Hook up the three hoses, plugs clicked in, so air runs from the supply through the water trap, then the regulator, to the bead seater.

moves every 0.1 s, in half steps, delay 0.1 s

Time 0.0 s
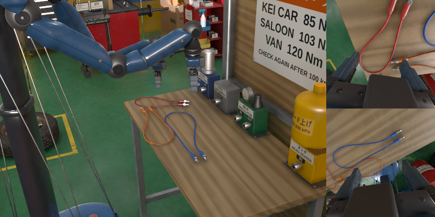C527 R524660602500600500499500400094e451626582 L485705715500600500499500400094e412655684

hold
B501499500
B505496500
B511492500
R503502497 B516488500
B520485500
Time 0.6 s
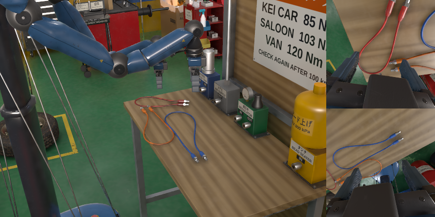C527 R528659599500600500499500400094e455626579 L488705712500600500499500400094e416655680

B524482500
B527479500
B529477500
L498498499 B530477500
B531477500
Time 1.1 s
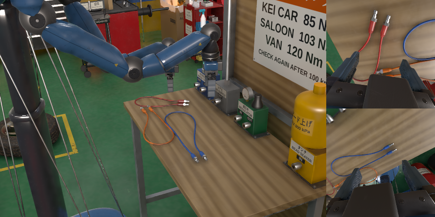C527 R542660588500600500499500400094e467626570 L502705701500600500499500400094e428655671

B530477500
B529478500
B526480500
B523483500
B519486500
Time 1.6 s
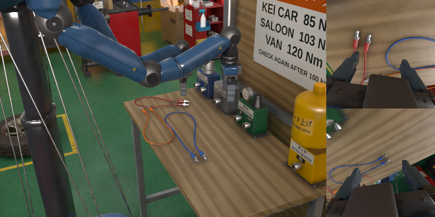C527 R559660575500600500499500400094e485626556 L519705688500600500499500400094e446655657

B515489500
B509492500
B504497500
hold
hold
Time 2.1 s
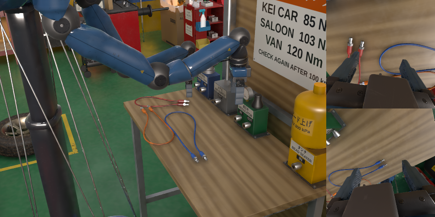C527 R563660571500600500499500400094e489626552 L524705685500600500499500400094e450655654

hold
hold
hold
L498506508501502496460
L493514523500506492460
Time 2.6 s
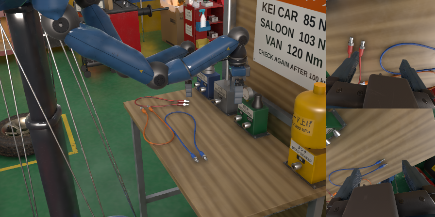C527 R563660572500600500499500400094e489626552 L523705685500600500499500400094e450655654

L484526545498510485460
L479536565497512480460
L475542576499512481460
L473542577499512483468
L476536568500508487500
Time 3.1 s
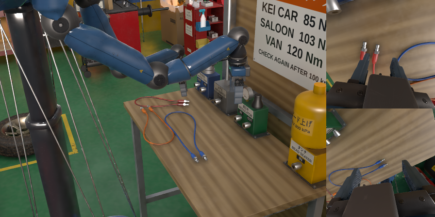C527 R563660572500600500499500400094e489626552 L518714701515599498489500401041e444657656

L482528553500504492500
L488518534501502496500
L492510521501502498500
L495504509
L499500504
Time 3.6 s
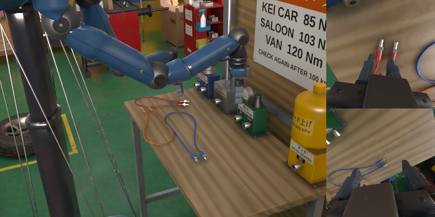C527 R563660572500600500499500400094e489626552 L514720712520598497485500401030e443656661

hold
hold
hold
L498512499
L498526501
L498538501500498500500
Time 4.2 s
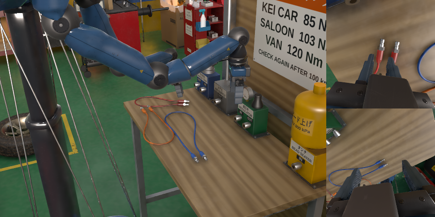C527 R563660572500600500499500400094e489626552 L514723712520598497485500401030e443656661

L499542502
L499536502502498499500
L499524502502498499469
L498512499
L498500499500500500500
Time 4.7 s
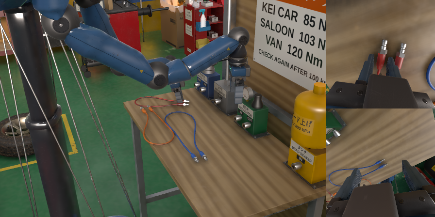C527 R563660572500600500499500400094e489626552 L514731712521598498487501401030e444656662

hold
L500500500
hold
hold
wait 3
L501490498
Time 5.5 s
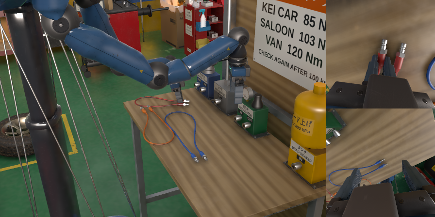C527 R563660572500600500499500400094e489626552 L514731712521598498487501401015e444656662

L501476498
L502452499502500499500
L507434496504500495500
L523432486509502490500
L540442476513504485500
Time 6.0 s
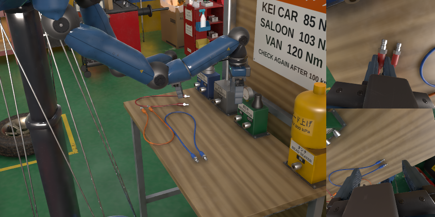C527 R563660572500600500499500400094e489626552 L516720712523597500487504401015e441657659

L548466472515504484500
L545490474513502485500
L533500481510502488500
L520502489507502492500
hold
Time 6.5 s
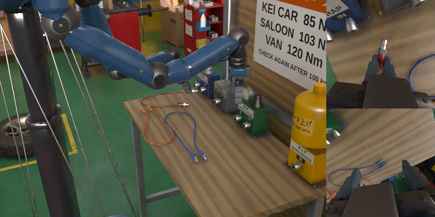C527 R563660572500600500499500400094e489626552 L526714705535593511485517403015e439658654

L502500499
hold
hold
hold
L499502504500494500500
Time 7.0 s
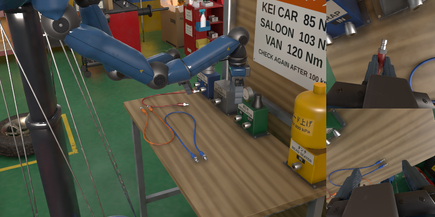C527 R563660572500600500499500400094e489626552 L527714705536592511485518403015e439658654

L499506510501486502500
L501512517500474506500
L501516525499464510500
L500520529500456513500
L500522529500454513500
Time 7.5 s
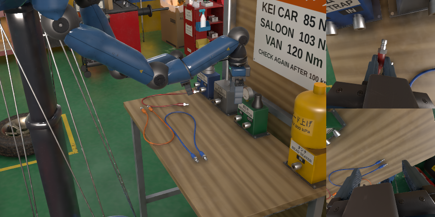C527 R563660572500600500499500400094e489626552 L527718710525595520511518402015e445656656

L501518523499460510500
L499512518498470506500
L499508512499480504500
L498504506499488504500
L499500502499494502500
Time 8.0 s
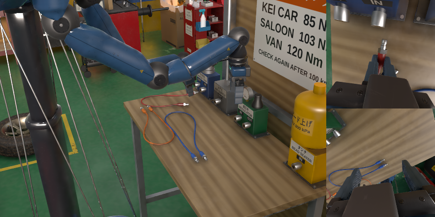C527 R563660572500600500499500400094e489626552 L527722715514596524535518408015e451654660

L499500502
hold
hold
hold
L504494514
L510490528
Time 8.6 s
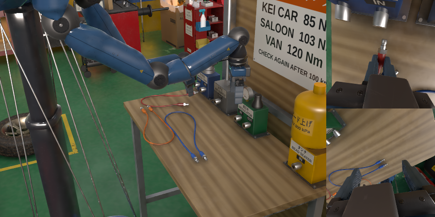C527 R563660572500600500499500400094e489626552 L528721716513596524535518408015e452653661

L513492527
L516496517
L514500508
L513500506
L512502503
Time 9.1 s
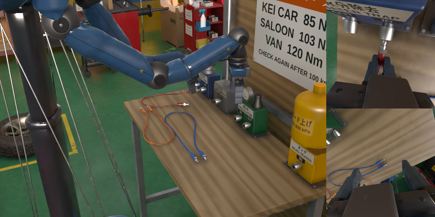C527 R563660572500600500499500400094e489626552 L531721721513596524535518408015e457650665

L513500504
L517498507501500498500
L526498510501500496500
L533498514502500494500
L535498515
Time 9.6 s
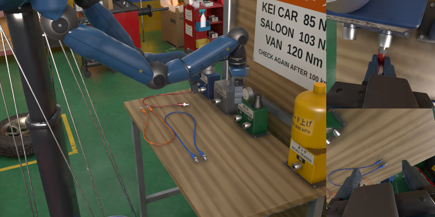C527 R562659572500600500499500400094e489626552 L534721722513596523536517408015e461647667

L535498515502502492500
hold
L516498509504500495500
L509496505503500497500
L509496505
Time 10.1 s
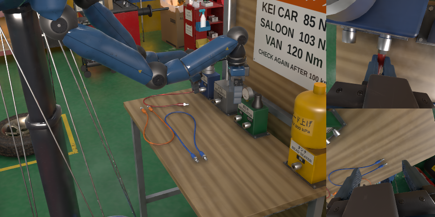C527 R562660572500600500499500400094e489626552 L536721722513596523536517408015e462647668

hold
hold
hold
L502498501501500498500
L496498499
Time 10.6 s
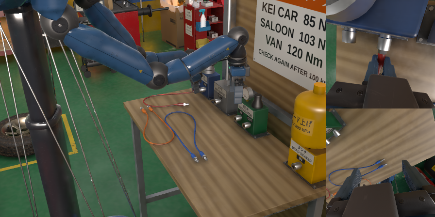C527 R562659572500600500499500400094e489626552 L536721722513596524536518408015e462646668

L495498496500500500500
hold
hold
L494498498500500500516
hold
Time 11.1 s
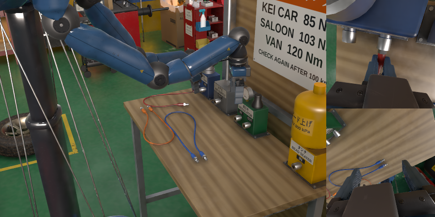C527 R563660572500600500499500400094e489626552 L536721722513596524536518408015e461647667

L495498496
hold
hold
hold
hold
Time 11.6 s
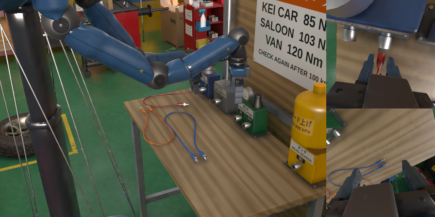C527 R563660572500600500499500400094e489626552 L535721722513596524536518408031e461648667

hold
hold
hold
L496488499500502500500
L491472495498504499500
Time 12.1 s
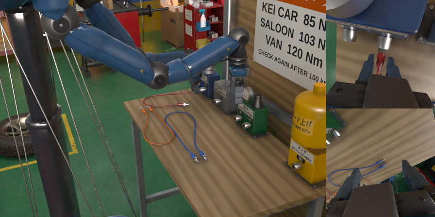C527 R563660572500600500499500400094e489626552 L535721722513596524536518408031e461648667

L481452488496512499500
L470442481492522498500
L461466470488536497500
L456500460484546497500
L446524449484546499500
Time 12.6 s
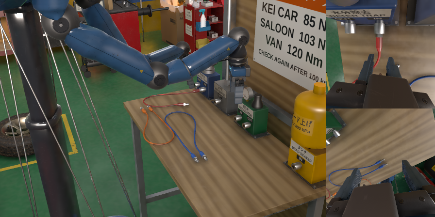C527 R563660572500600500499500400094e489626552 L528711716519597513515510402031e452652663

L441532445485542500500
L446532449489530501500
L456528460494518500500
L471520473
L484510485499504502500
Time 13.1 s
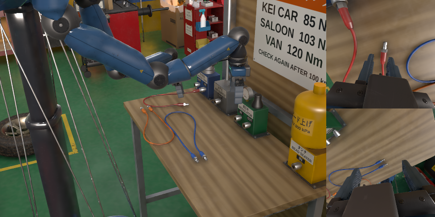C527 R563660572500600500499500400094e489626552 L514719703521598498486501401031e438658655

L492504493
hold
hold
hold
hold
hold
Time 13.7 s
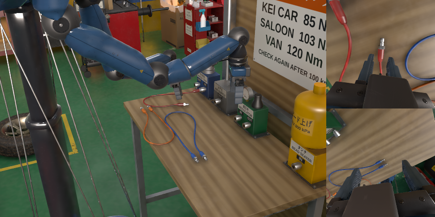C527 R563660572500600500499500400094e489626552 L513720702520598497485500401031e438658655

hold
hold
L498500499
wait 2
L500498500
L500500500
L500512500498494499500
L501526498498488499500
L501538498500488500500
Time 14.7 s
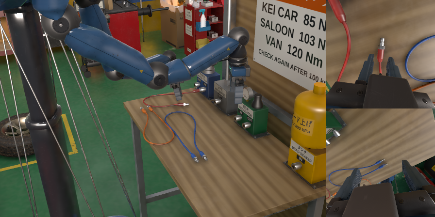C527 R563660572500600500499500400094e489626552 L513723702521598497490500401031e438658655

L501544498500490500500
L501536498
L500524500501498498469
hold
L498502499
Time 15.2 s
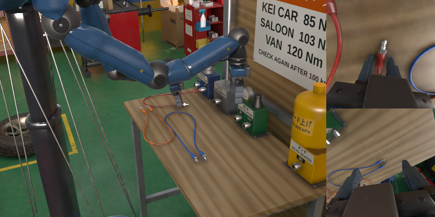C527 R563660572500600500499500400094e489626552 L513731702521598499494500400027e438658655

hold
hold
L500500500
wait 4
L502500501
hold
hold
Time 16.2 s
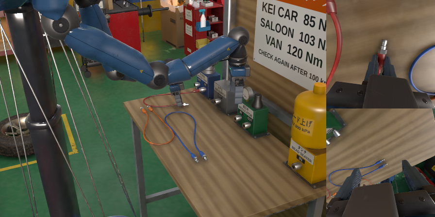C527 R563660572500600500499500400094e489626552 L513731702521598499494500400015e438658655

hold
L500488500
L501472498500498500500
L506448493500494500500
L512430487500490500500
L531428467500484500500
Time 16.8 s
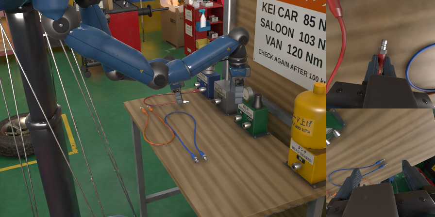C527 R563660572500600500499500400094e489626552 L514723701521598500498500400015e437659654

L549440448500476500500
L564468433499472502500
L570496425498472499500
L573512428499472498500
L568520439501474498500
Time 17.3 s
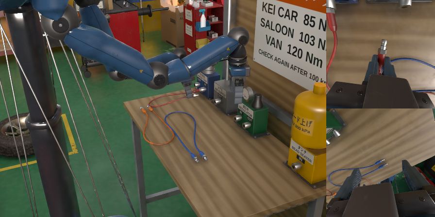C527 R563660572500600500499500400094e489626552 L529713685521598505521500402015e445657651

L557526456500480500500
L543530473498484499500
L529524488
L516514494501496498500
L507506498
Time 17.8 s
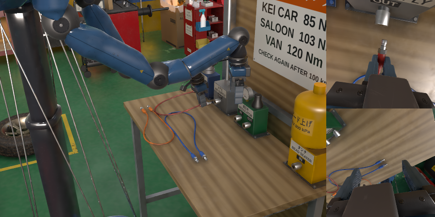C527 R563660572500600500499500400094e489626552 L542720676520598507535500406015e453654651

L500502500
L500500500
hold
hold
L504498516
L510496530
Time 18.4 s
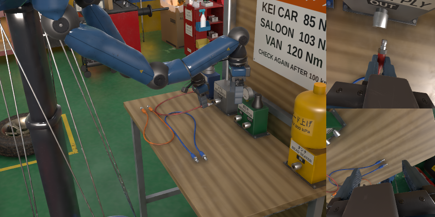C527 R563660572500600500499500400094e489626552 L543721676520598508536500407015e454654651

L515496527
L514498517
L514498510
L513500506
L512502503
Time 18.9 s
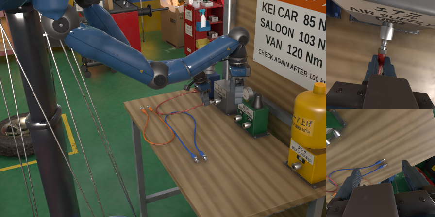C527 R563660572500600500499500400094e489626552 L547721682520598508536500407015e460651654

L513500504
L517500507
L526498510501500496500
L531498513
L535500515502498494500
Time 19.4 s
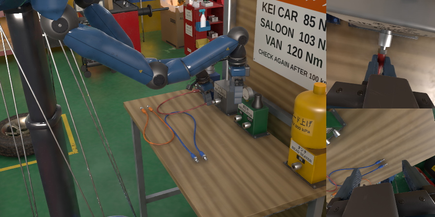C527 R562659572500600500499500400094e489626552 L550721683520598508536500407015e464649655

L535498515
hold
L519498508502500494500
L511498505501500496500
L509498505
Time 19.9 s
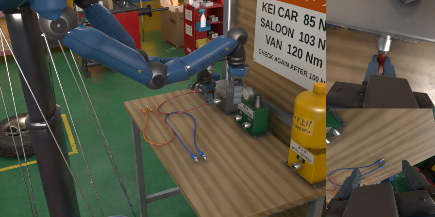C527 R562659572500600500499500400094e489626552 L551721684520598507536500407015e465648656

hold
hold
L504498501
L496498499501500498500
hold
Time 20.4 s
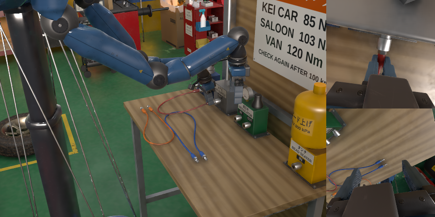C527 R563660572500600500499500400094e489626552 L551721684520598507536500407015e465648656

hold
hold
hold
hold
L494498498500500500516
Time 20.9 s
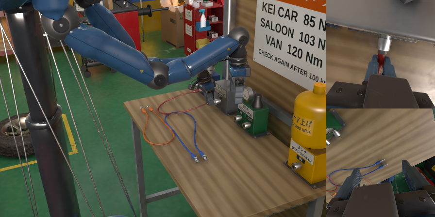C527 R563660572500600500499500400094e489626552 L551721684520598507536500407015e464649655

hold
hold
hold
hold
L498500499
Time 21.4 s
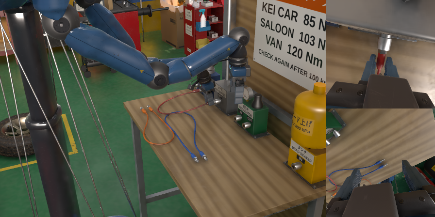C527 R563660572500600500499500400094e489626552 L550721683520598507536500407031e463649655

hold
hold
hold
hold
hold
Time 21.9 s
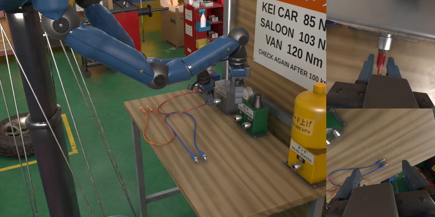C527 R563660572500600500499500400094e489626552 L550721683520598507536500407031e464649655

hold
hold
L498498499
hold
hold
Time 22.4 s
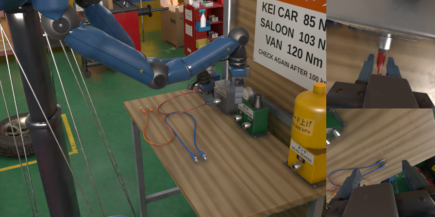C527 R563660572500600500499500400094e489626552 L550721683520598507536500407031e463649655

hold
L496486499500496500500
L490470497500490500500
L480446496500480500500
L468430497500470500500
L441446501502458501500
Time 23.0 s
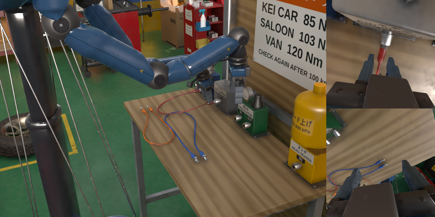C527 R563660572500600500499500400094e489626552 L547712683520598510547500411031e458652653

L419474507502446501500
L405496511501442498500
L402504515501442498500
L400508514502442501500
L400508512502442501500
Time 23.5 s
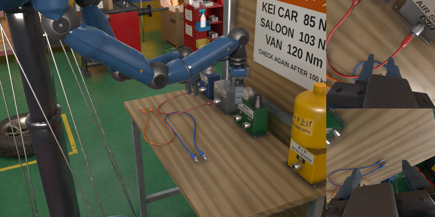C527 R563660572500600500499500400094e489626552 L527707685514597518580499441031e443658649

L400510512502442501500
L400510512502442501500
L401510510502444501500
L399512512502444501500
L399520512502446501500
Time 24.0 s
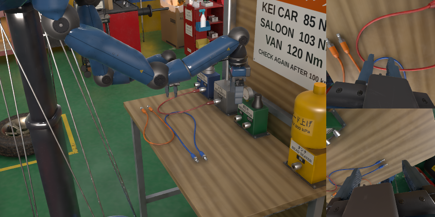C527 R563660572500600500499500400094e489626552 L499710688502597524600500491031e424661643

L401530510502450501500
L419534507502460501500
L438532505501470502500
L459524505499482502500
L479514502500490500500
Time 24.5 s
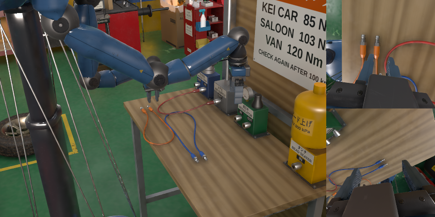C527 R563660572500600500499500400094e489626552 L475718690491597524594500535031e410660635

L489506501
L496502501
hold
hold
L502512501500496500500
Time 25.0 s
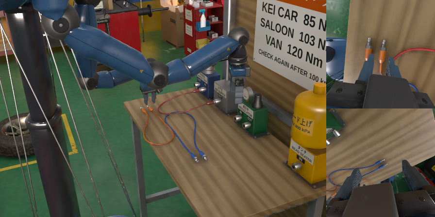C527 R563660572500600500499500400094e489626552 L472719690491597524593500537031e410660635

L506526502500494500500
L506538502500496500500
L506544502500496500500
L502538501
L500524500500500500469
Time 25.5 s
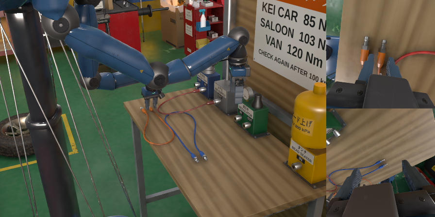C527 R563660572500600500499500400094e489626552 L474729691489597523591500541031e412661636

L500512500
hold
hold
hold
hold
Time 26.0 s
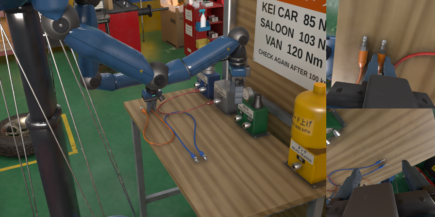C527 R563660572500600500499500400094e489626552 L474731691489597523591500541015e412661637

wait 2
L503484497500504500500
L508466494501512498500
L519442487501522498500
L532422478501532498500
L555426462501542496500
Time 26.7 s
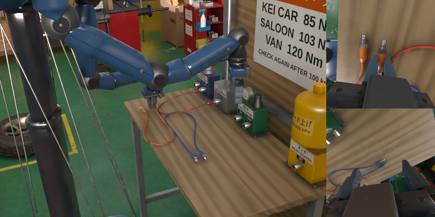C527 R563660572500600500499500400094e489626552 L477721689494597525596499529015e410660636

L577444445500550494500
L591470433500550494500
L599492427499548496500
L601502426497548495500
L600504423497550495500
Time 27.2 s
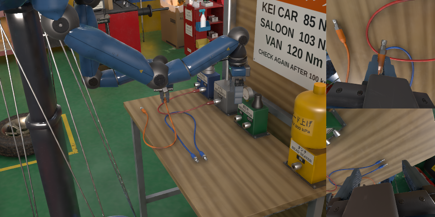C527 R563660572500600500499500400094e489626552 L500711672509596525599495485015e418661641

L598504423498548493500
L598504423495548494500
L598504423495548494500
L599504421495548494500
L597504420495548494500
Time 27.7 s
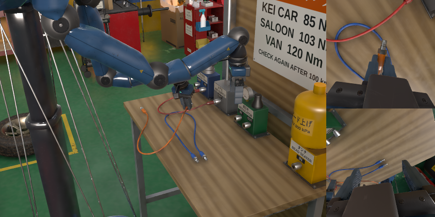C527 R563660572500600500499500400094e489626552 L524712654522596517584490447015e431660642

L596504422495548496500
L596512428495548496500
L594520436495546496500
L581524451495540496500
L566524467495532496500
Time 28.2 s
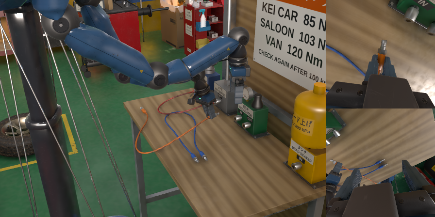C527 R563660572500600500499500400094e489626552 L552716633529596500549485414015e457653638

L543520481497522497500
L525512493499512498500
L511506497
L504502499500502500500
hold
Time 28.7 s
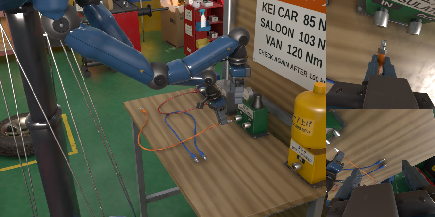C527 R563660572500600500499500400094e489626552 L561720629530595494536483408015e465649638

hold
hold
hold
L504500516
L510498530
L515498527
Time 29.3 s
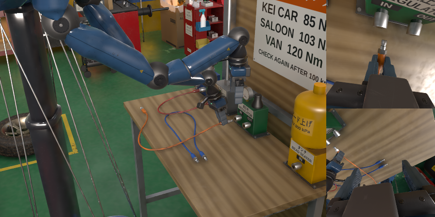C527 R563660572500600500499500400094e489626552 L562721631530595494536483408015e466649639

L516498517
L514500508
L513502506
L512502503
L512500503
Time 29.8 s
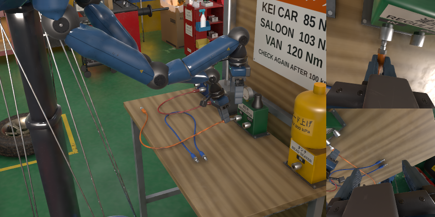C527 R563660572500600500499500400094e489626552 L565721635530595494536483408015e470647640

L517500507501500498500
L524498511501500496500
L533498514502498494500
L533498514
L533498514502498494500
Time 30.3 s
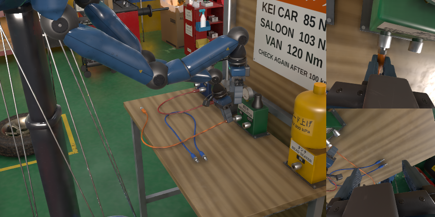C527 R562659572500600500499500400094e489626552 L569721636530595494536483408015e476642641

hold
L517498507
L509496505501500496500
L507496504
hold
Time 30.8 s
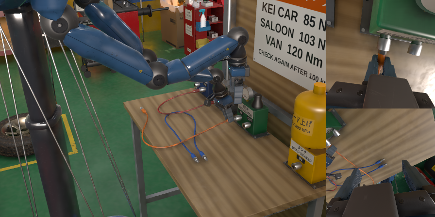C527 R563660572500600500499500400094e489626552 L570721636530595494535483408015e475643641

hold
L501498502501498498500
L496498499
L494498498500500500500
hold
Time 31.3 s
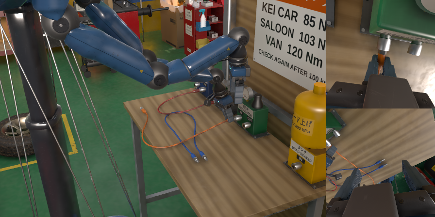C527 R563660572500600500499500400094e489626552 L570721636530595494536483408015e474644641

hold
hold
L494498498500500500516
hold
hold
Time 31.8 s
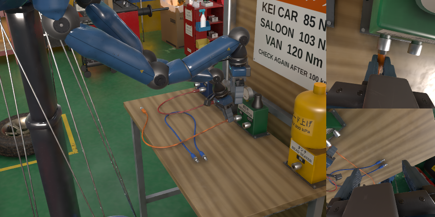C527 R563660572500600500499500400094e489626552 L570721636530595494536483408015e475643641

hold
hold
hold
hold
hold
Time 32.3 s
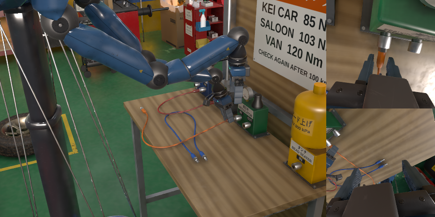C527 R563660572500600500499500400094e489626552 L569721636530595494535483408031e474644641

hold
L496486501500494500500
L488470499500488500500
L473450500501478502500
L455440510503466503500
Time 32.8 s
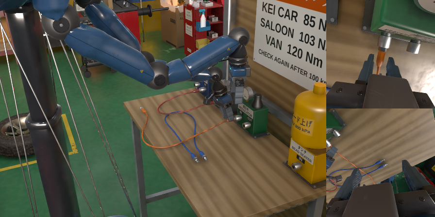C527 R563660572500600500499500400094e489626552 L568718636530595495540483410031e472645640

L431458528503460503500
L407486546503458505500
L398502555503456505500
L396506557503456505500
L396508557503458505500
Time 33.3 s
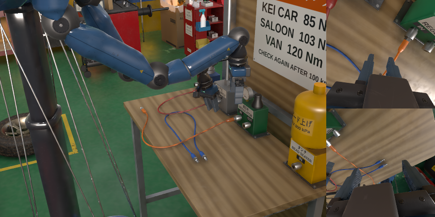C527 R563660572500600500499500400094e489626552 L548709644527596508570486430031e452655641

L396508557503458505500
L396506557502456507500
L396506555502456507500
L394508554500458506500
L394508556500458506500
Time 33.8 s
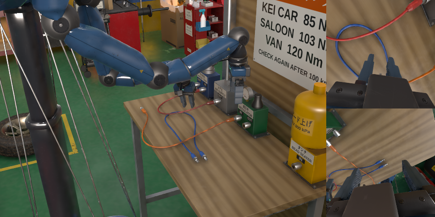C527 R563660572500600500499500400094e489626552 L517711661516597519594491466031e426661642

L396506555500458506500
L394506554500458506500
L395508552500456506500
L397510551500456506500
L400516550500458506500
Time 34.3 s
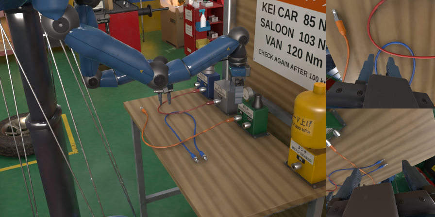C527 R563660572500600500499500400094e489626552 L488713675503598521600496506031e409660637

L405522547499460504500
L424524538499466504500
L458516521499480504500
L487506509501494502500
L499502502502500501500
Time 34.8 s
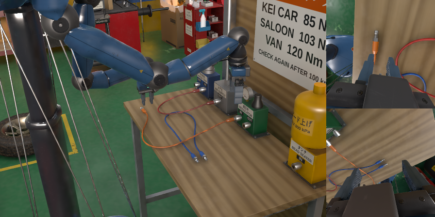C527 R563660572500600500499500400094e489626552 L469717684494598519594499534031e405659632

hold
hold
L498498499
hold
L498498499
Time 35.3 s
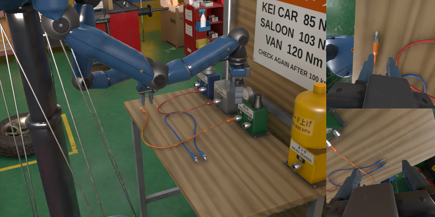C527 R563660572500600500499500400094e489626552 L469717684494598520594499533031e404659632

hold
hold
B499501500
B496506500
B492515500
B489521500
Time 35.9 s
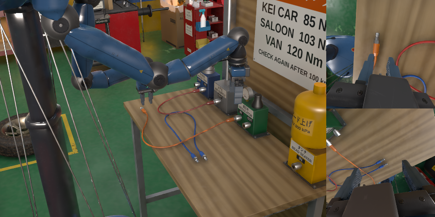C527 R562660574500600501499501400094e488626555 L468717686493598521594499533031e402659635

B489520500
B492513500
hold
hold
hold
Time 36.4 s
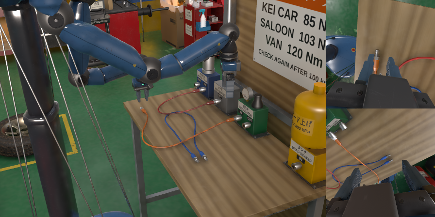C527 R557659583500600499499499400094e484626562 L463718695494598519594499533031e399659641

hold
hold
hold
hold
hold
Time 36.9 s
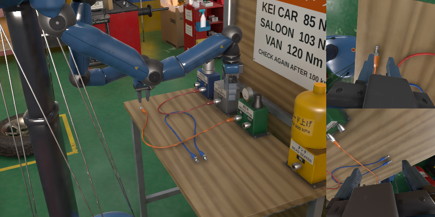C527 R558660581500600500499500400094e484626561 L464717693494598520594499533031e399659641

hold
hold
L501504482500496500500
L500510471499492502500
L500510471499490502500
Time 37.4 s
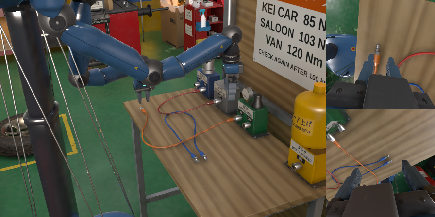C527 R558660580500600500499500400094e484626561 L465718689492598520593500536031e398659641

L500508477500492500500
L500506485
hold
L501500496
hold
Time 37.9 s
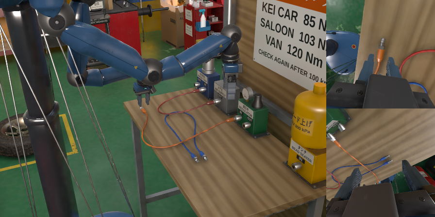C527 R558660581500600500499500400094e484626561 L465720686492598520592500539031e397659642

hold
hold
hold
hold
hold
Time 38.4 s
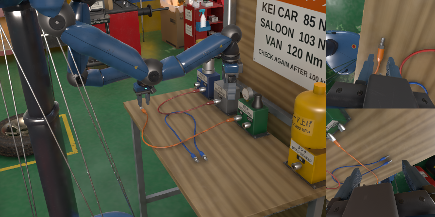C527 R558660581500600500499500400094e484626561 L465720686492598520592500539031e397659642

L501500502
hold
hold
L498498499
hold
L498506499
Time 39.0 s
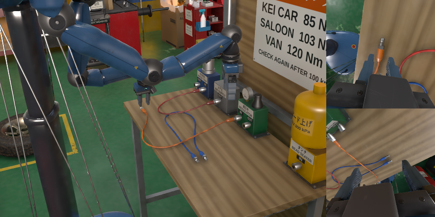C527 R558660581500600500499500400094e484626561 L465720686492598520592500539031e397659642

L500520500500498500500
L500532500
L500540500
L498540501
L498532501498498499500
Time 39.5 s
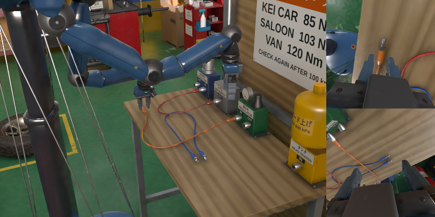C527 R558660581500600500499500400094e484626561 L465727686491598520592500540031e398659642

L498518499498498499469
hold
hold
L500500500
hold
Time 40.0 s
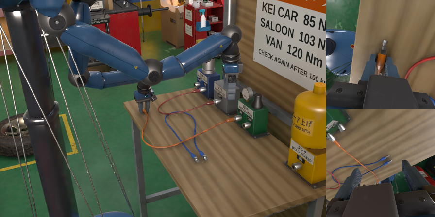C527 R558660581500600500499500400094e484626561 L465731686491598519591500541016e398659642

hold
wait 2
L501488502500504500500
L505472506500512500500
L512446510500522500500
L520426516500532500500
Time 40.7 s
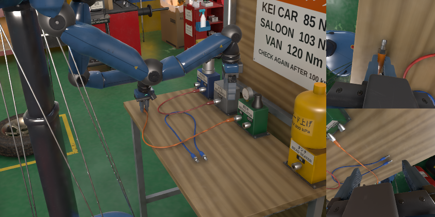C527 R558660581500600500499500400094e484626561 L465728687492598519593500537015e398659642

L537426532500542500500
L552442544500550500500
L565468555500556500500
L572490561500556500500
L573500563502556501500
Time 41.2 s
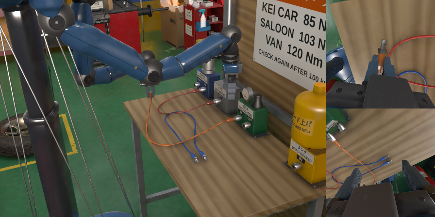C527 R558660581500600500499500400094e484626561 L478712698502598520600500491015e411661647

L573504563502556501500
L573504563500556500500
L574502561501558498500
L572502561501558498500
L572504561500556500500
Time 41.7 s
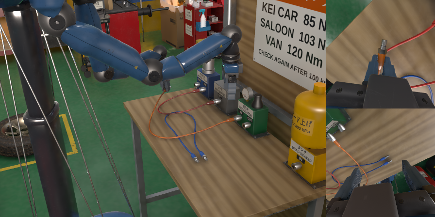C527 R558660581500600500499500400094e484626561 L497713714511598517584500445015e426660657

L572512559500554500500
L570520554500552500500
L558524542501544498500
L545524532501534498500
L530520519501522498500
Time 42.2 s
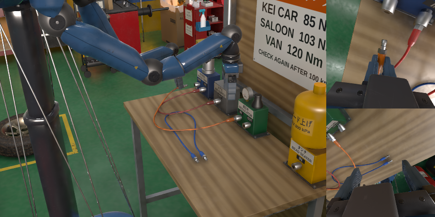C527 R558660581500600500499500400094e484626561 L517718730518598509545500411015e446652675

L516512511502512501500
L507506504502506501500
hold
hold
L506496514
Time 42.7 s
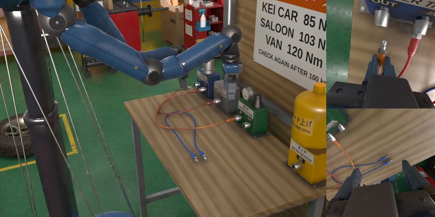C527 R558660581500600500499500400094e484626561 L520721733519598508537500407015e449650678

L513494527498502499500
L515494525
L516498517
L514500510
L511500505
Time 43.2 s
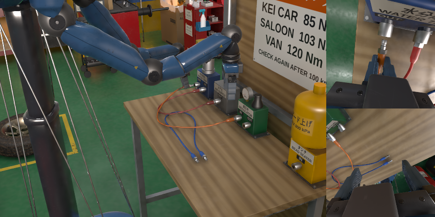C527 R558660581500600500499500400094e484626561 L523720738519598507536499407015e453646682

L510502503
L512500503
L517500505501500498500
L526500510501500496500
L534500512504500495500
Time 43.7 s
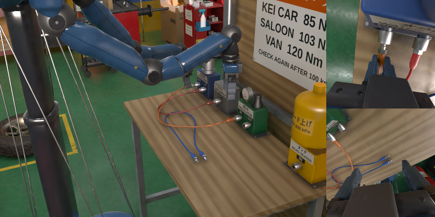C527 R557660581500600500499500400094e484626561 L527721739519598507536499407015e458642686

L534498512504500495500
L534498512
hold
L517498507
L509498505501500496500
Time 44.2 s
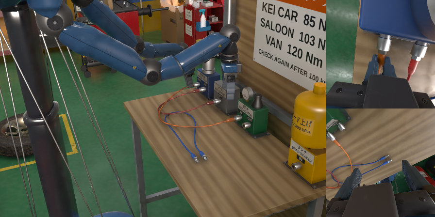C527 R557659580500600500499500400094e484626561 L529721740519598507537500407015e460640687

L508498502
hold
hold
hold
L502498501501502498500
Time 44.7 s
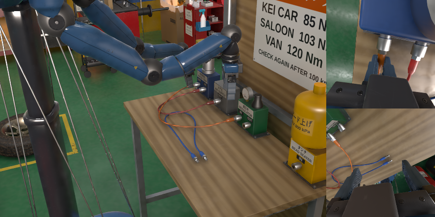C527 R557659581500600500499500400094e484626561 L529721740519598507537500407015e460641687

L496498499
L495498496
L495498496500500500500
hold
hold
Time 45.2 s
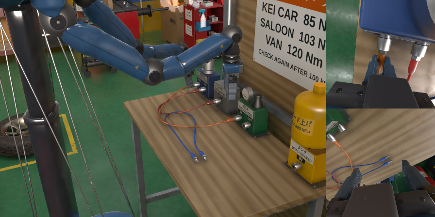C527 R558660581500600500499500400094e484626561 L529721740519598507536500407015e458642686

L495498496500500500516
hold
hold
L496498499
hold
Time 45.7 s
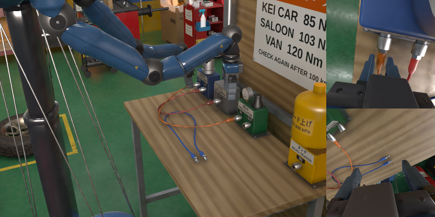C527 R558660581500600500499500400094e484626561 L528721740519598507536500407031e458642686

hold
hold
hold
hold
R494504498503506488460 L496488499
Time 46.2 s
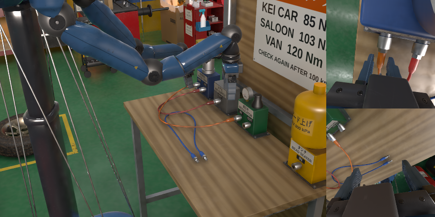C527 R558660581500600500499500400094e484626561 L528721740519598507536500407031e458642686

R487510496507514477460 L490474497500502500500
R467522490506526479460 L481454494501506496500
R450530485506538487500 L471436493502510494500
R438538484504548493500 L449434497503520488500
R434544483503552497460 L429440500505528485500
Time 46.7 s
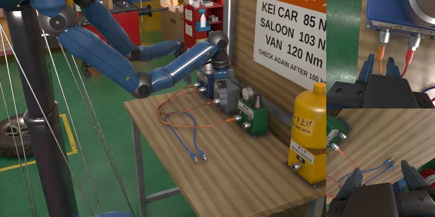C527 R550665578515599503476506403075e469642557 L524710739523597507531500405031e448649680

R431546480502554499463 L418452503503530482500
R429546479501554498500 L422460504501530482500
R429546479500554500500 L435468502501526484500
R431546480500554500500 L448476501501522488500
R431546480498554501500 L465484500500514494500
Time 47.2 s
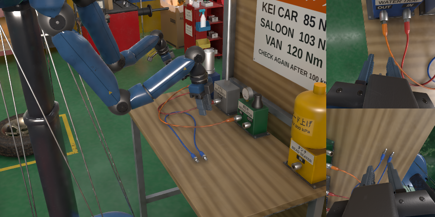C527 R531678573517599496431509428031e449653553 L504698739540592502505500400031e433656674

R429546479498554501500 L481490501499508496500
R429546479498554501500 L491496502
R429546479497554503500
R431544480497554503500
R435542481498550501500
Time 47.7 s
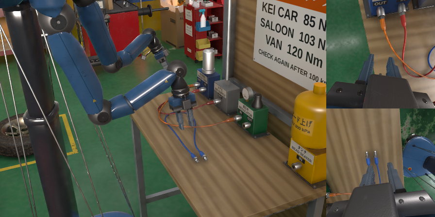C527 R511691567511598486404506471031e432659549 L500696739542591499499500400031e431656674

R446534484498540501500
R458526488497532503500
R471516491497522503500
R481510494496514505500
R490506497498508506500
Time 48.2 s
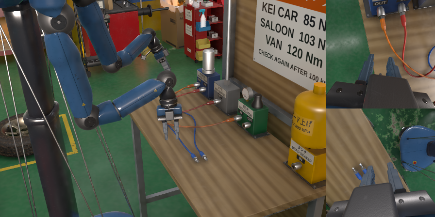C527 R499698563504598481400504502031e425660546 L500696739542591500500500400031e431656674

R496502501
hold
R498500499
hold
hold
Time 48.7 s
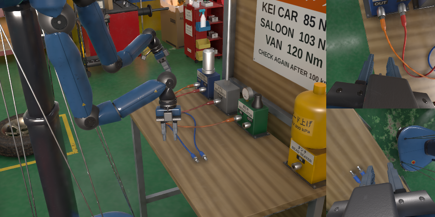C527 R498699563501598481400502505031e425660546 L500696740542591499500500400031e432656674

B500500501
B504496509
B511488524
B519480540
B525474553
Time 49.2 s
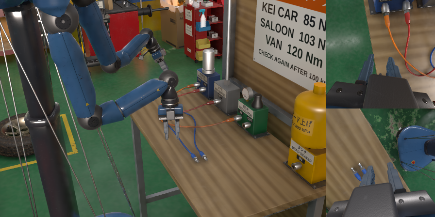C527 R502698566503598480400503500031e429660545 L495696742543590501505499400031e431656673

B530470562
B532468567
B532469566
B529472560
B524476551
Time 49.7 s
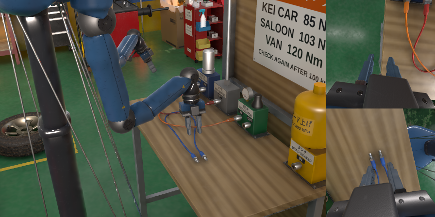C527 R527699577507598482403502474031e462660539 L475696745540591513530500405031e429656662

B516483537
B508491520
hold
hold
hold
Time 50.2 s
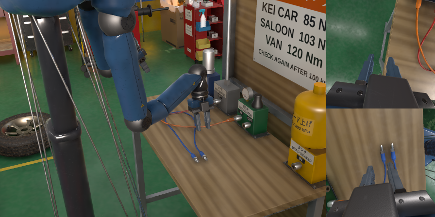C527 R532699582508598482406502467031e471660539 L468696746539591515537500407031e429656660

hold
hold
hold
hold
hold
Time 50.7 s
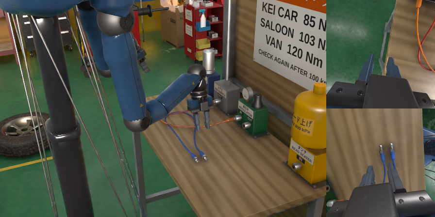C527 R532699582508598482406502467031e470660539 L468696746539591515537500407031e429656660

hold
R497510500
R499528502
R497552500499500502500
R498568499499500502500
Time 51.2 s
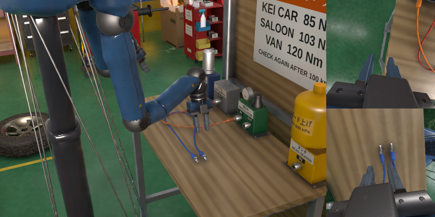C527 R532703582508598482406502467031e470660539 L468696746539591515537500407031e429656660

R497570500499500502500
R497560500
R497540500500500500500
R497522500
R499510502500500500500
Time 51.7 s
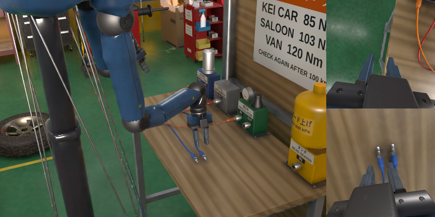C527 R531719582507598481406500467031e469661538 L468696746539591515537500407031e429656660

R500504500
hold
hold
R500514500
R500528500
R502538501498502499500
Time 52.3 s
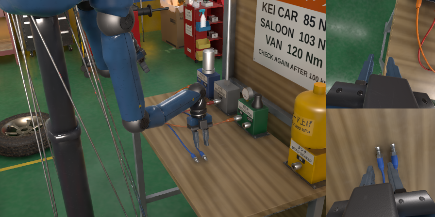C527 R531722582507598481405500467031e469661538 L468696746539591515537500407031e429656660

R502542501
R502536501500500500500
R501526498500500500469
R501512498
hold
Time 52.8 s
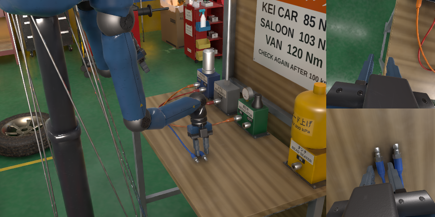C527 R532731582507598480405500468031e471660539 L468696746539591515537500407031e429656660

R500500500
hold
hold
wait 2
R500488503502496501500
R502470504502490501500
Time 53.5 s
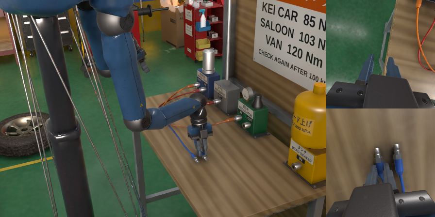C527 R532731582507598480405500468015e471660539 L468696746539591515537500407031e429656660

R508444506500478500500
R513426513498468499500
R521428525497456500500
R531442535499448502500
R536468541500444500500
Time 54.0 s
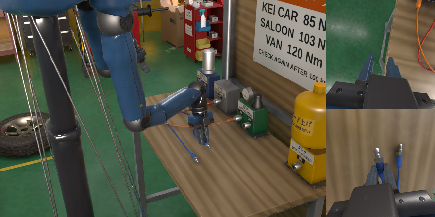C527 R535715586512598483419500441015e472660541 L468696746539591515537500407031e429656660

R539490544500444500500
R539502544500444500500
R540502547500444500500
R538504548500444500500
R538504548500444500500
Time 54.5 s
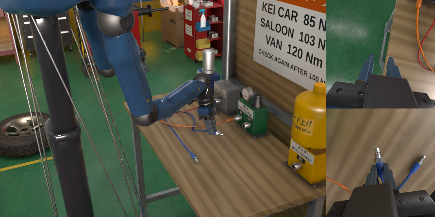C527 R546713599519598491461499408015e479658548 L468696746539591515537500407031e429656660

R540504547501444498500
R540506547503444500500
R542512546502446501500
R547520544500450500500
R546526539501458498500
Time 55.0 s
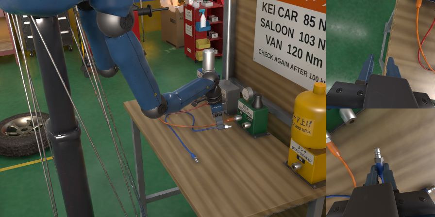C527 R557716612521598502512499401015e489653557 L468696746539591515537500407031e429656660

R539526531501466498500
R528520520500476500500
R517512511500486500500
R506504505
R502500501
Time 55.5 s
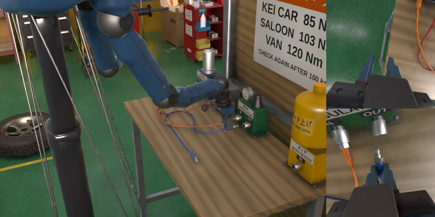C527 R566721618520598507536499407015e496649561 L468696746539591515537500407031e429656660

R500500500
hold
hold
hold
R515496491500498500500
R527494485
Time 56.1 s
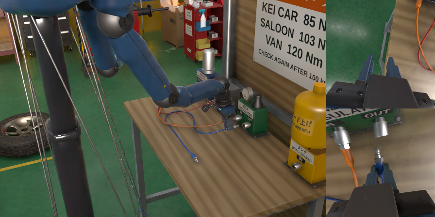C527 R566721618520598507536499407015e496649562 L468696746539591515537500407031e429656660

R527494488
R522498497
R516500502
R513500506501500498500
R512502504
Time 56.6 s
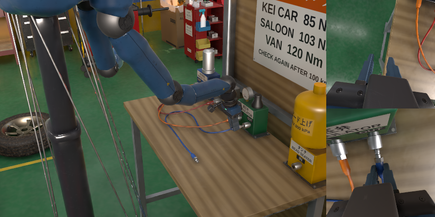C527 R572721617520598507536499407015e501646563 L468696746539591515537500407031e429656660

R513502503
R519500505
R528500510502500497500
R534500512
R537500511502502494500
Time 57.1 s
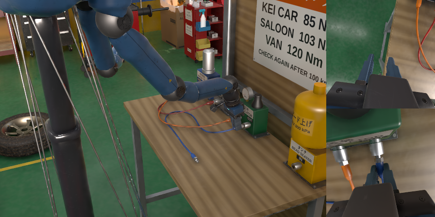C527 R575721618520598508537500407015e505643565 L467696746540591515537500407031e429656660

R539500513
hold
R521498506502500494500
R513498503502500497500
R512498501
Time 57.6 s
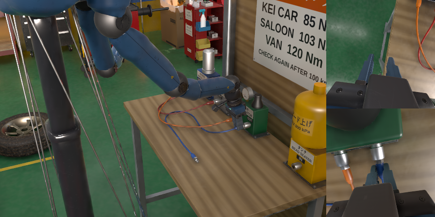C527 R577721619520598507536500407015e506642566 L467696746540590515537500407031e429656660

hold
hold
R504498501500500497500
R497500498
hold
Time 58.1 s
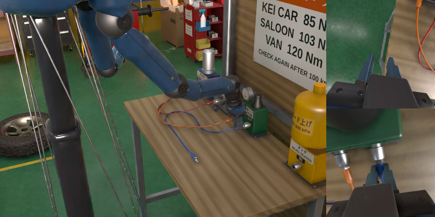C527 R577721619519598508537500407015e506642566 L468696746540591515537500407031e429656660

R495500496500500500500
hold
hold
R497500498500502500516
hold
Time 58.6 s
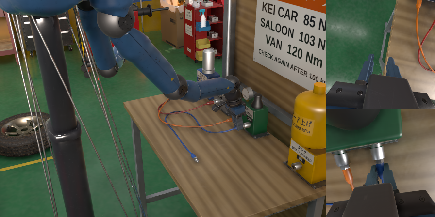C527 R577721619520598508537500407015e505643565 L468696746539591515537500407031e429656660

hold
hold
hold
hold
hold
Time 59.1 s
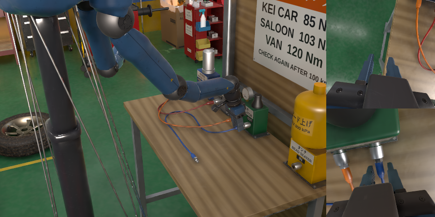C527 R576721618520598508536500407031e504643565 L468696746539591515537500407031e429656660

hold
R496488499500504500500
R491472495500510500500
R480452490500524500500
R468440480501536498500
R454458468500546497500
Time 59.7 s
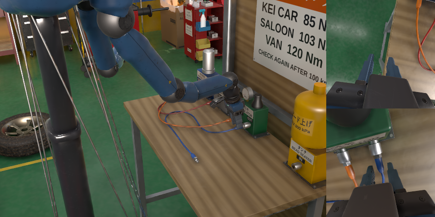C527 R574715617521598506527500404031e501646563 L468696746539591515537500407031e429656660

R445484459500554497500
R442500454500558497500
R439506452498558499500
R439508452498556499500
R439508452498556499500
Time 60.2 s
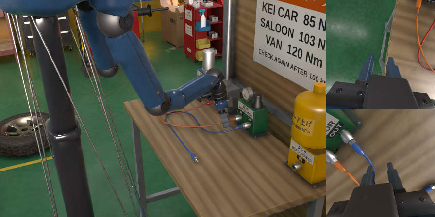C527 R558710605523597493472500404031e485656553 L468696746539591515537500407031e429656660

R439508452497556498500
R436506452497556498500
R436508452498556499500
R436510452498556499500
R432516451497554498500
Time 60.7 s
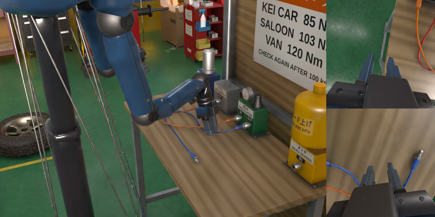C527 R542712593519596482431500428031e476659546 L468696746539591515537500407031e429656660

R430522450496552499500
R436524455497544500500
R447524463500532500500
R464518474500520500500
R481510485500512500500
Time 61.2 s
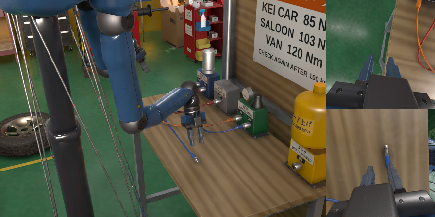C527 R524718580510596473406500465031e465661535 L468696746539591515537500407031e429656660

R492506494
R497504498499502502500
hold
hold
hold
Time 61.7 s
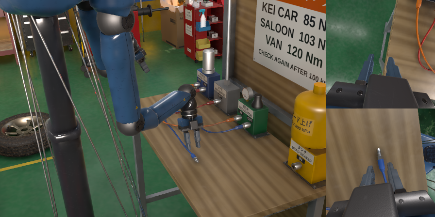C527 R522720578509596472405500469031e465661534 L468696746539591515537500407031e429656660

R498512499
R500526500
R500538500500498500500
R499542502
R499536502
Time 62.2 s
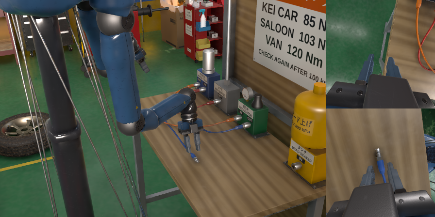C527 R522726578509596472405499468031e465661535 L468696746539591515537500407031e429656660

R500524500501500498469
R500512500
hold
hold
hold
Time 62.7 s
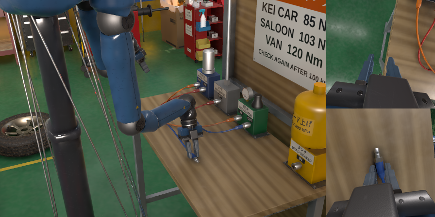C527 R522731579509596472405500468016e465661535 L468696746539591515537500407031e429656660

hold
hold
hold
R504486498500494500500
R508468496500488500500
R516442490500478500500
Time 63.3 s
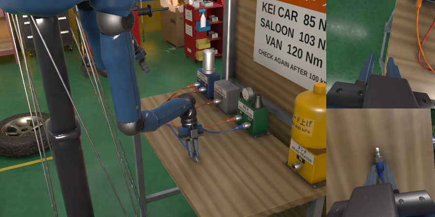C527 R523727578511596473407500464015e465661534 L468696746539591515537500407031e429656660

R528424481500468500500
R550428468497456500500
R573442456497448500500
R589468445500444500500
R597492439498442499500
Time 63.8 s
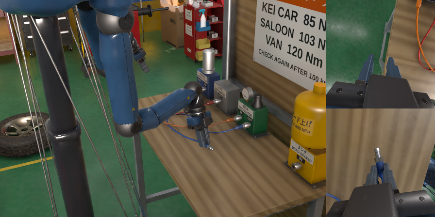C527 R539711569520596480430500429015e463661532 L468696746540591515537500407031e429656660

R598504437498444499500
R598506437500444497500
R598504437500444497500
R597504439498444499500
R597506439500444500500
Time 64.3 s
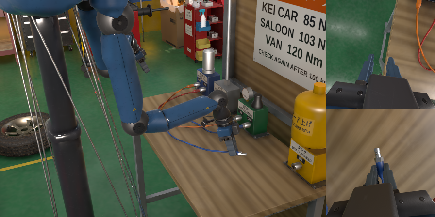C527 R566713552528596493476500403015e472660534 L468696746540591515537500407031e429656660

R597506439500444500500
R596512446498444499500
R592520455498448499500
R577526467500458500500
R562528480501468498500
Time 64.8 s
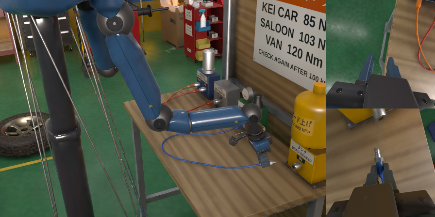C527 R590717538528596507525500403015e494655532 L468696746539591515537500407031e429656660

R540520491501478498500
R521512496500488500500
R508506499500494500500
R504502501
hold
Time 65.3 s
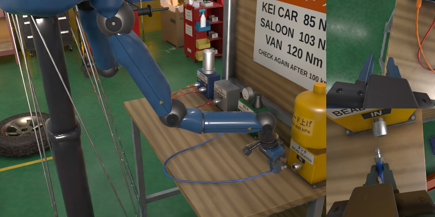C527 R597721537527596511536500407015e502652531 L468696746539591515537500407031e429656660

hold
R513496493
R527496488
R529496492
R521498499
R516498502
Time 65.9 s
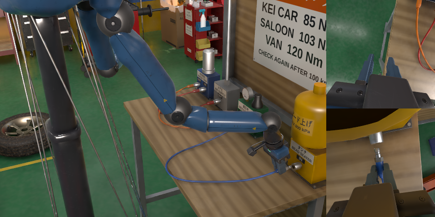C527 R601720536527596511536500407015e507649531 L468696746539591515537500407031e429656660

R512500504
R512502504500500497500
R515500504
R518498506
R528498509501500496500
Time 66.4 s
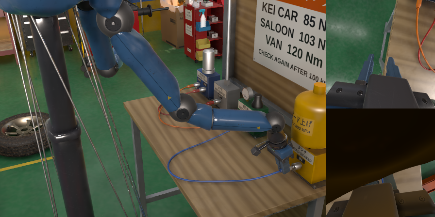C527 R605721537527596511536500407015e512646531 L468696746540591515537500407031e429656660

R534498512
R536498513502500494500
R537496511
hold
R519496505
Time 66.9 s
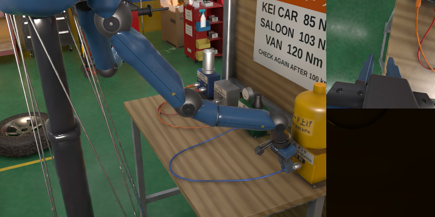C527 R608721538527596511536500407015e516643531 L467696746540590515537500407031e429656660

R512496501501500496500
hold
R510498503
hold
hold
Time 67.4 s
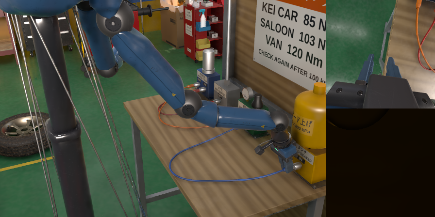C527 R608721538527596511536500407015e515644531 L468696746540591515537500407031e429656660

R508498503500500497500
R503498500
R498498499
R496498499500500500500
R494498498
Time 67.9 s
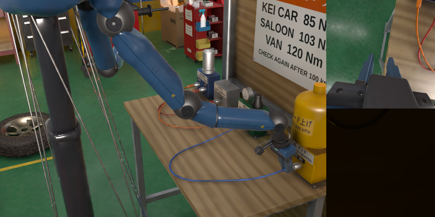C527 R608721538528595511536500407015e514645531 L468696746539591515537500407031e429656660

hold
hold
R496498499500500500516
hold
R494498498
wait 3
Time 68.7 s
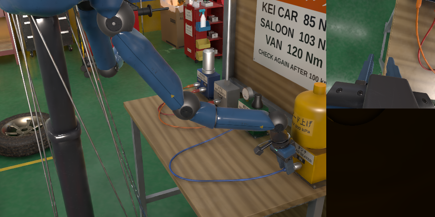C527 R607721537528595511536500407031e513645531 L468696746539591515537500407031e429656660

hold
hold
hold
hold
R496486499
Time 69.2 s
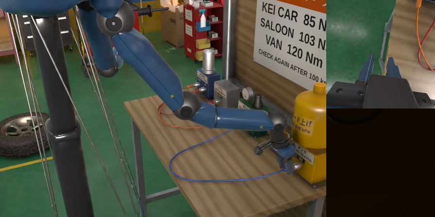C527 R607721537528595511536500407031e513646531 L468696746539591515537500407031e429656660

R490470497
R476446491
R461430485499500502529
R440430476
R424444470
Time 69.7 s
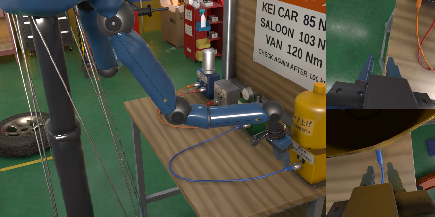C527 R599706534528596510536499407031e502652530 L468696746539591515537500407031e429656660

R425458472
R439470477
R458482485502500501500
R476490491
R491496495
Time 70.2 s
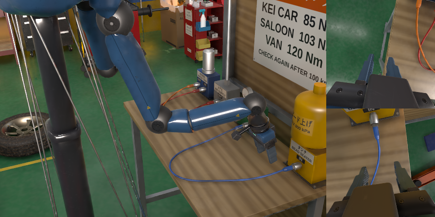C527 R585699529528595511536500407060e490657529 L468696746540591515537500407031e429656660

R497498498
hold
hold
hold
hold
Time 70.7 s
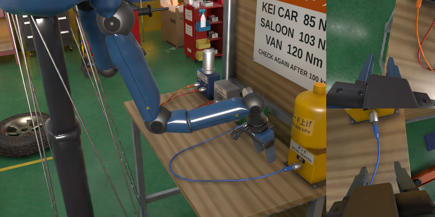C527 R584698528528596511536500407060e489657529 L468696746539591515537500407031e429656660

R500500500
hold
hold
hold
hold
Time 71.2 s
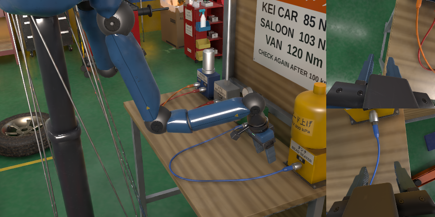C527 R584698528528596511536500407060e489657529 L468696746539591515537500407031e429656660

hold
hold
hold
hold
hold
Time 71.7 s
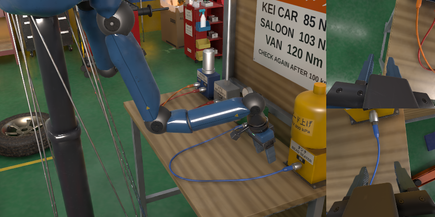C527 R584698528528596511536500407060e489657529 L468696746539591515537500407031e429656660

done
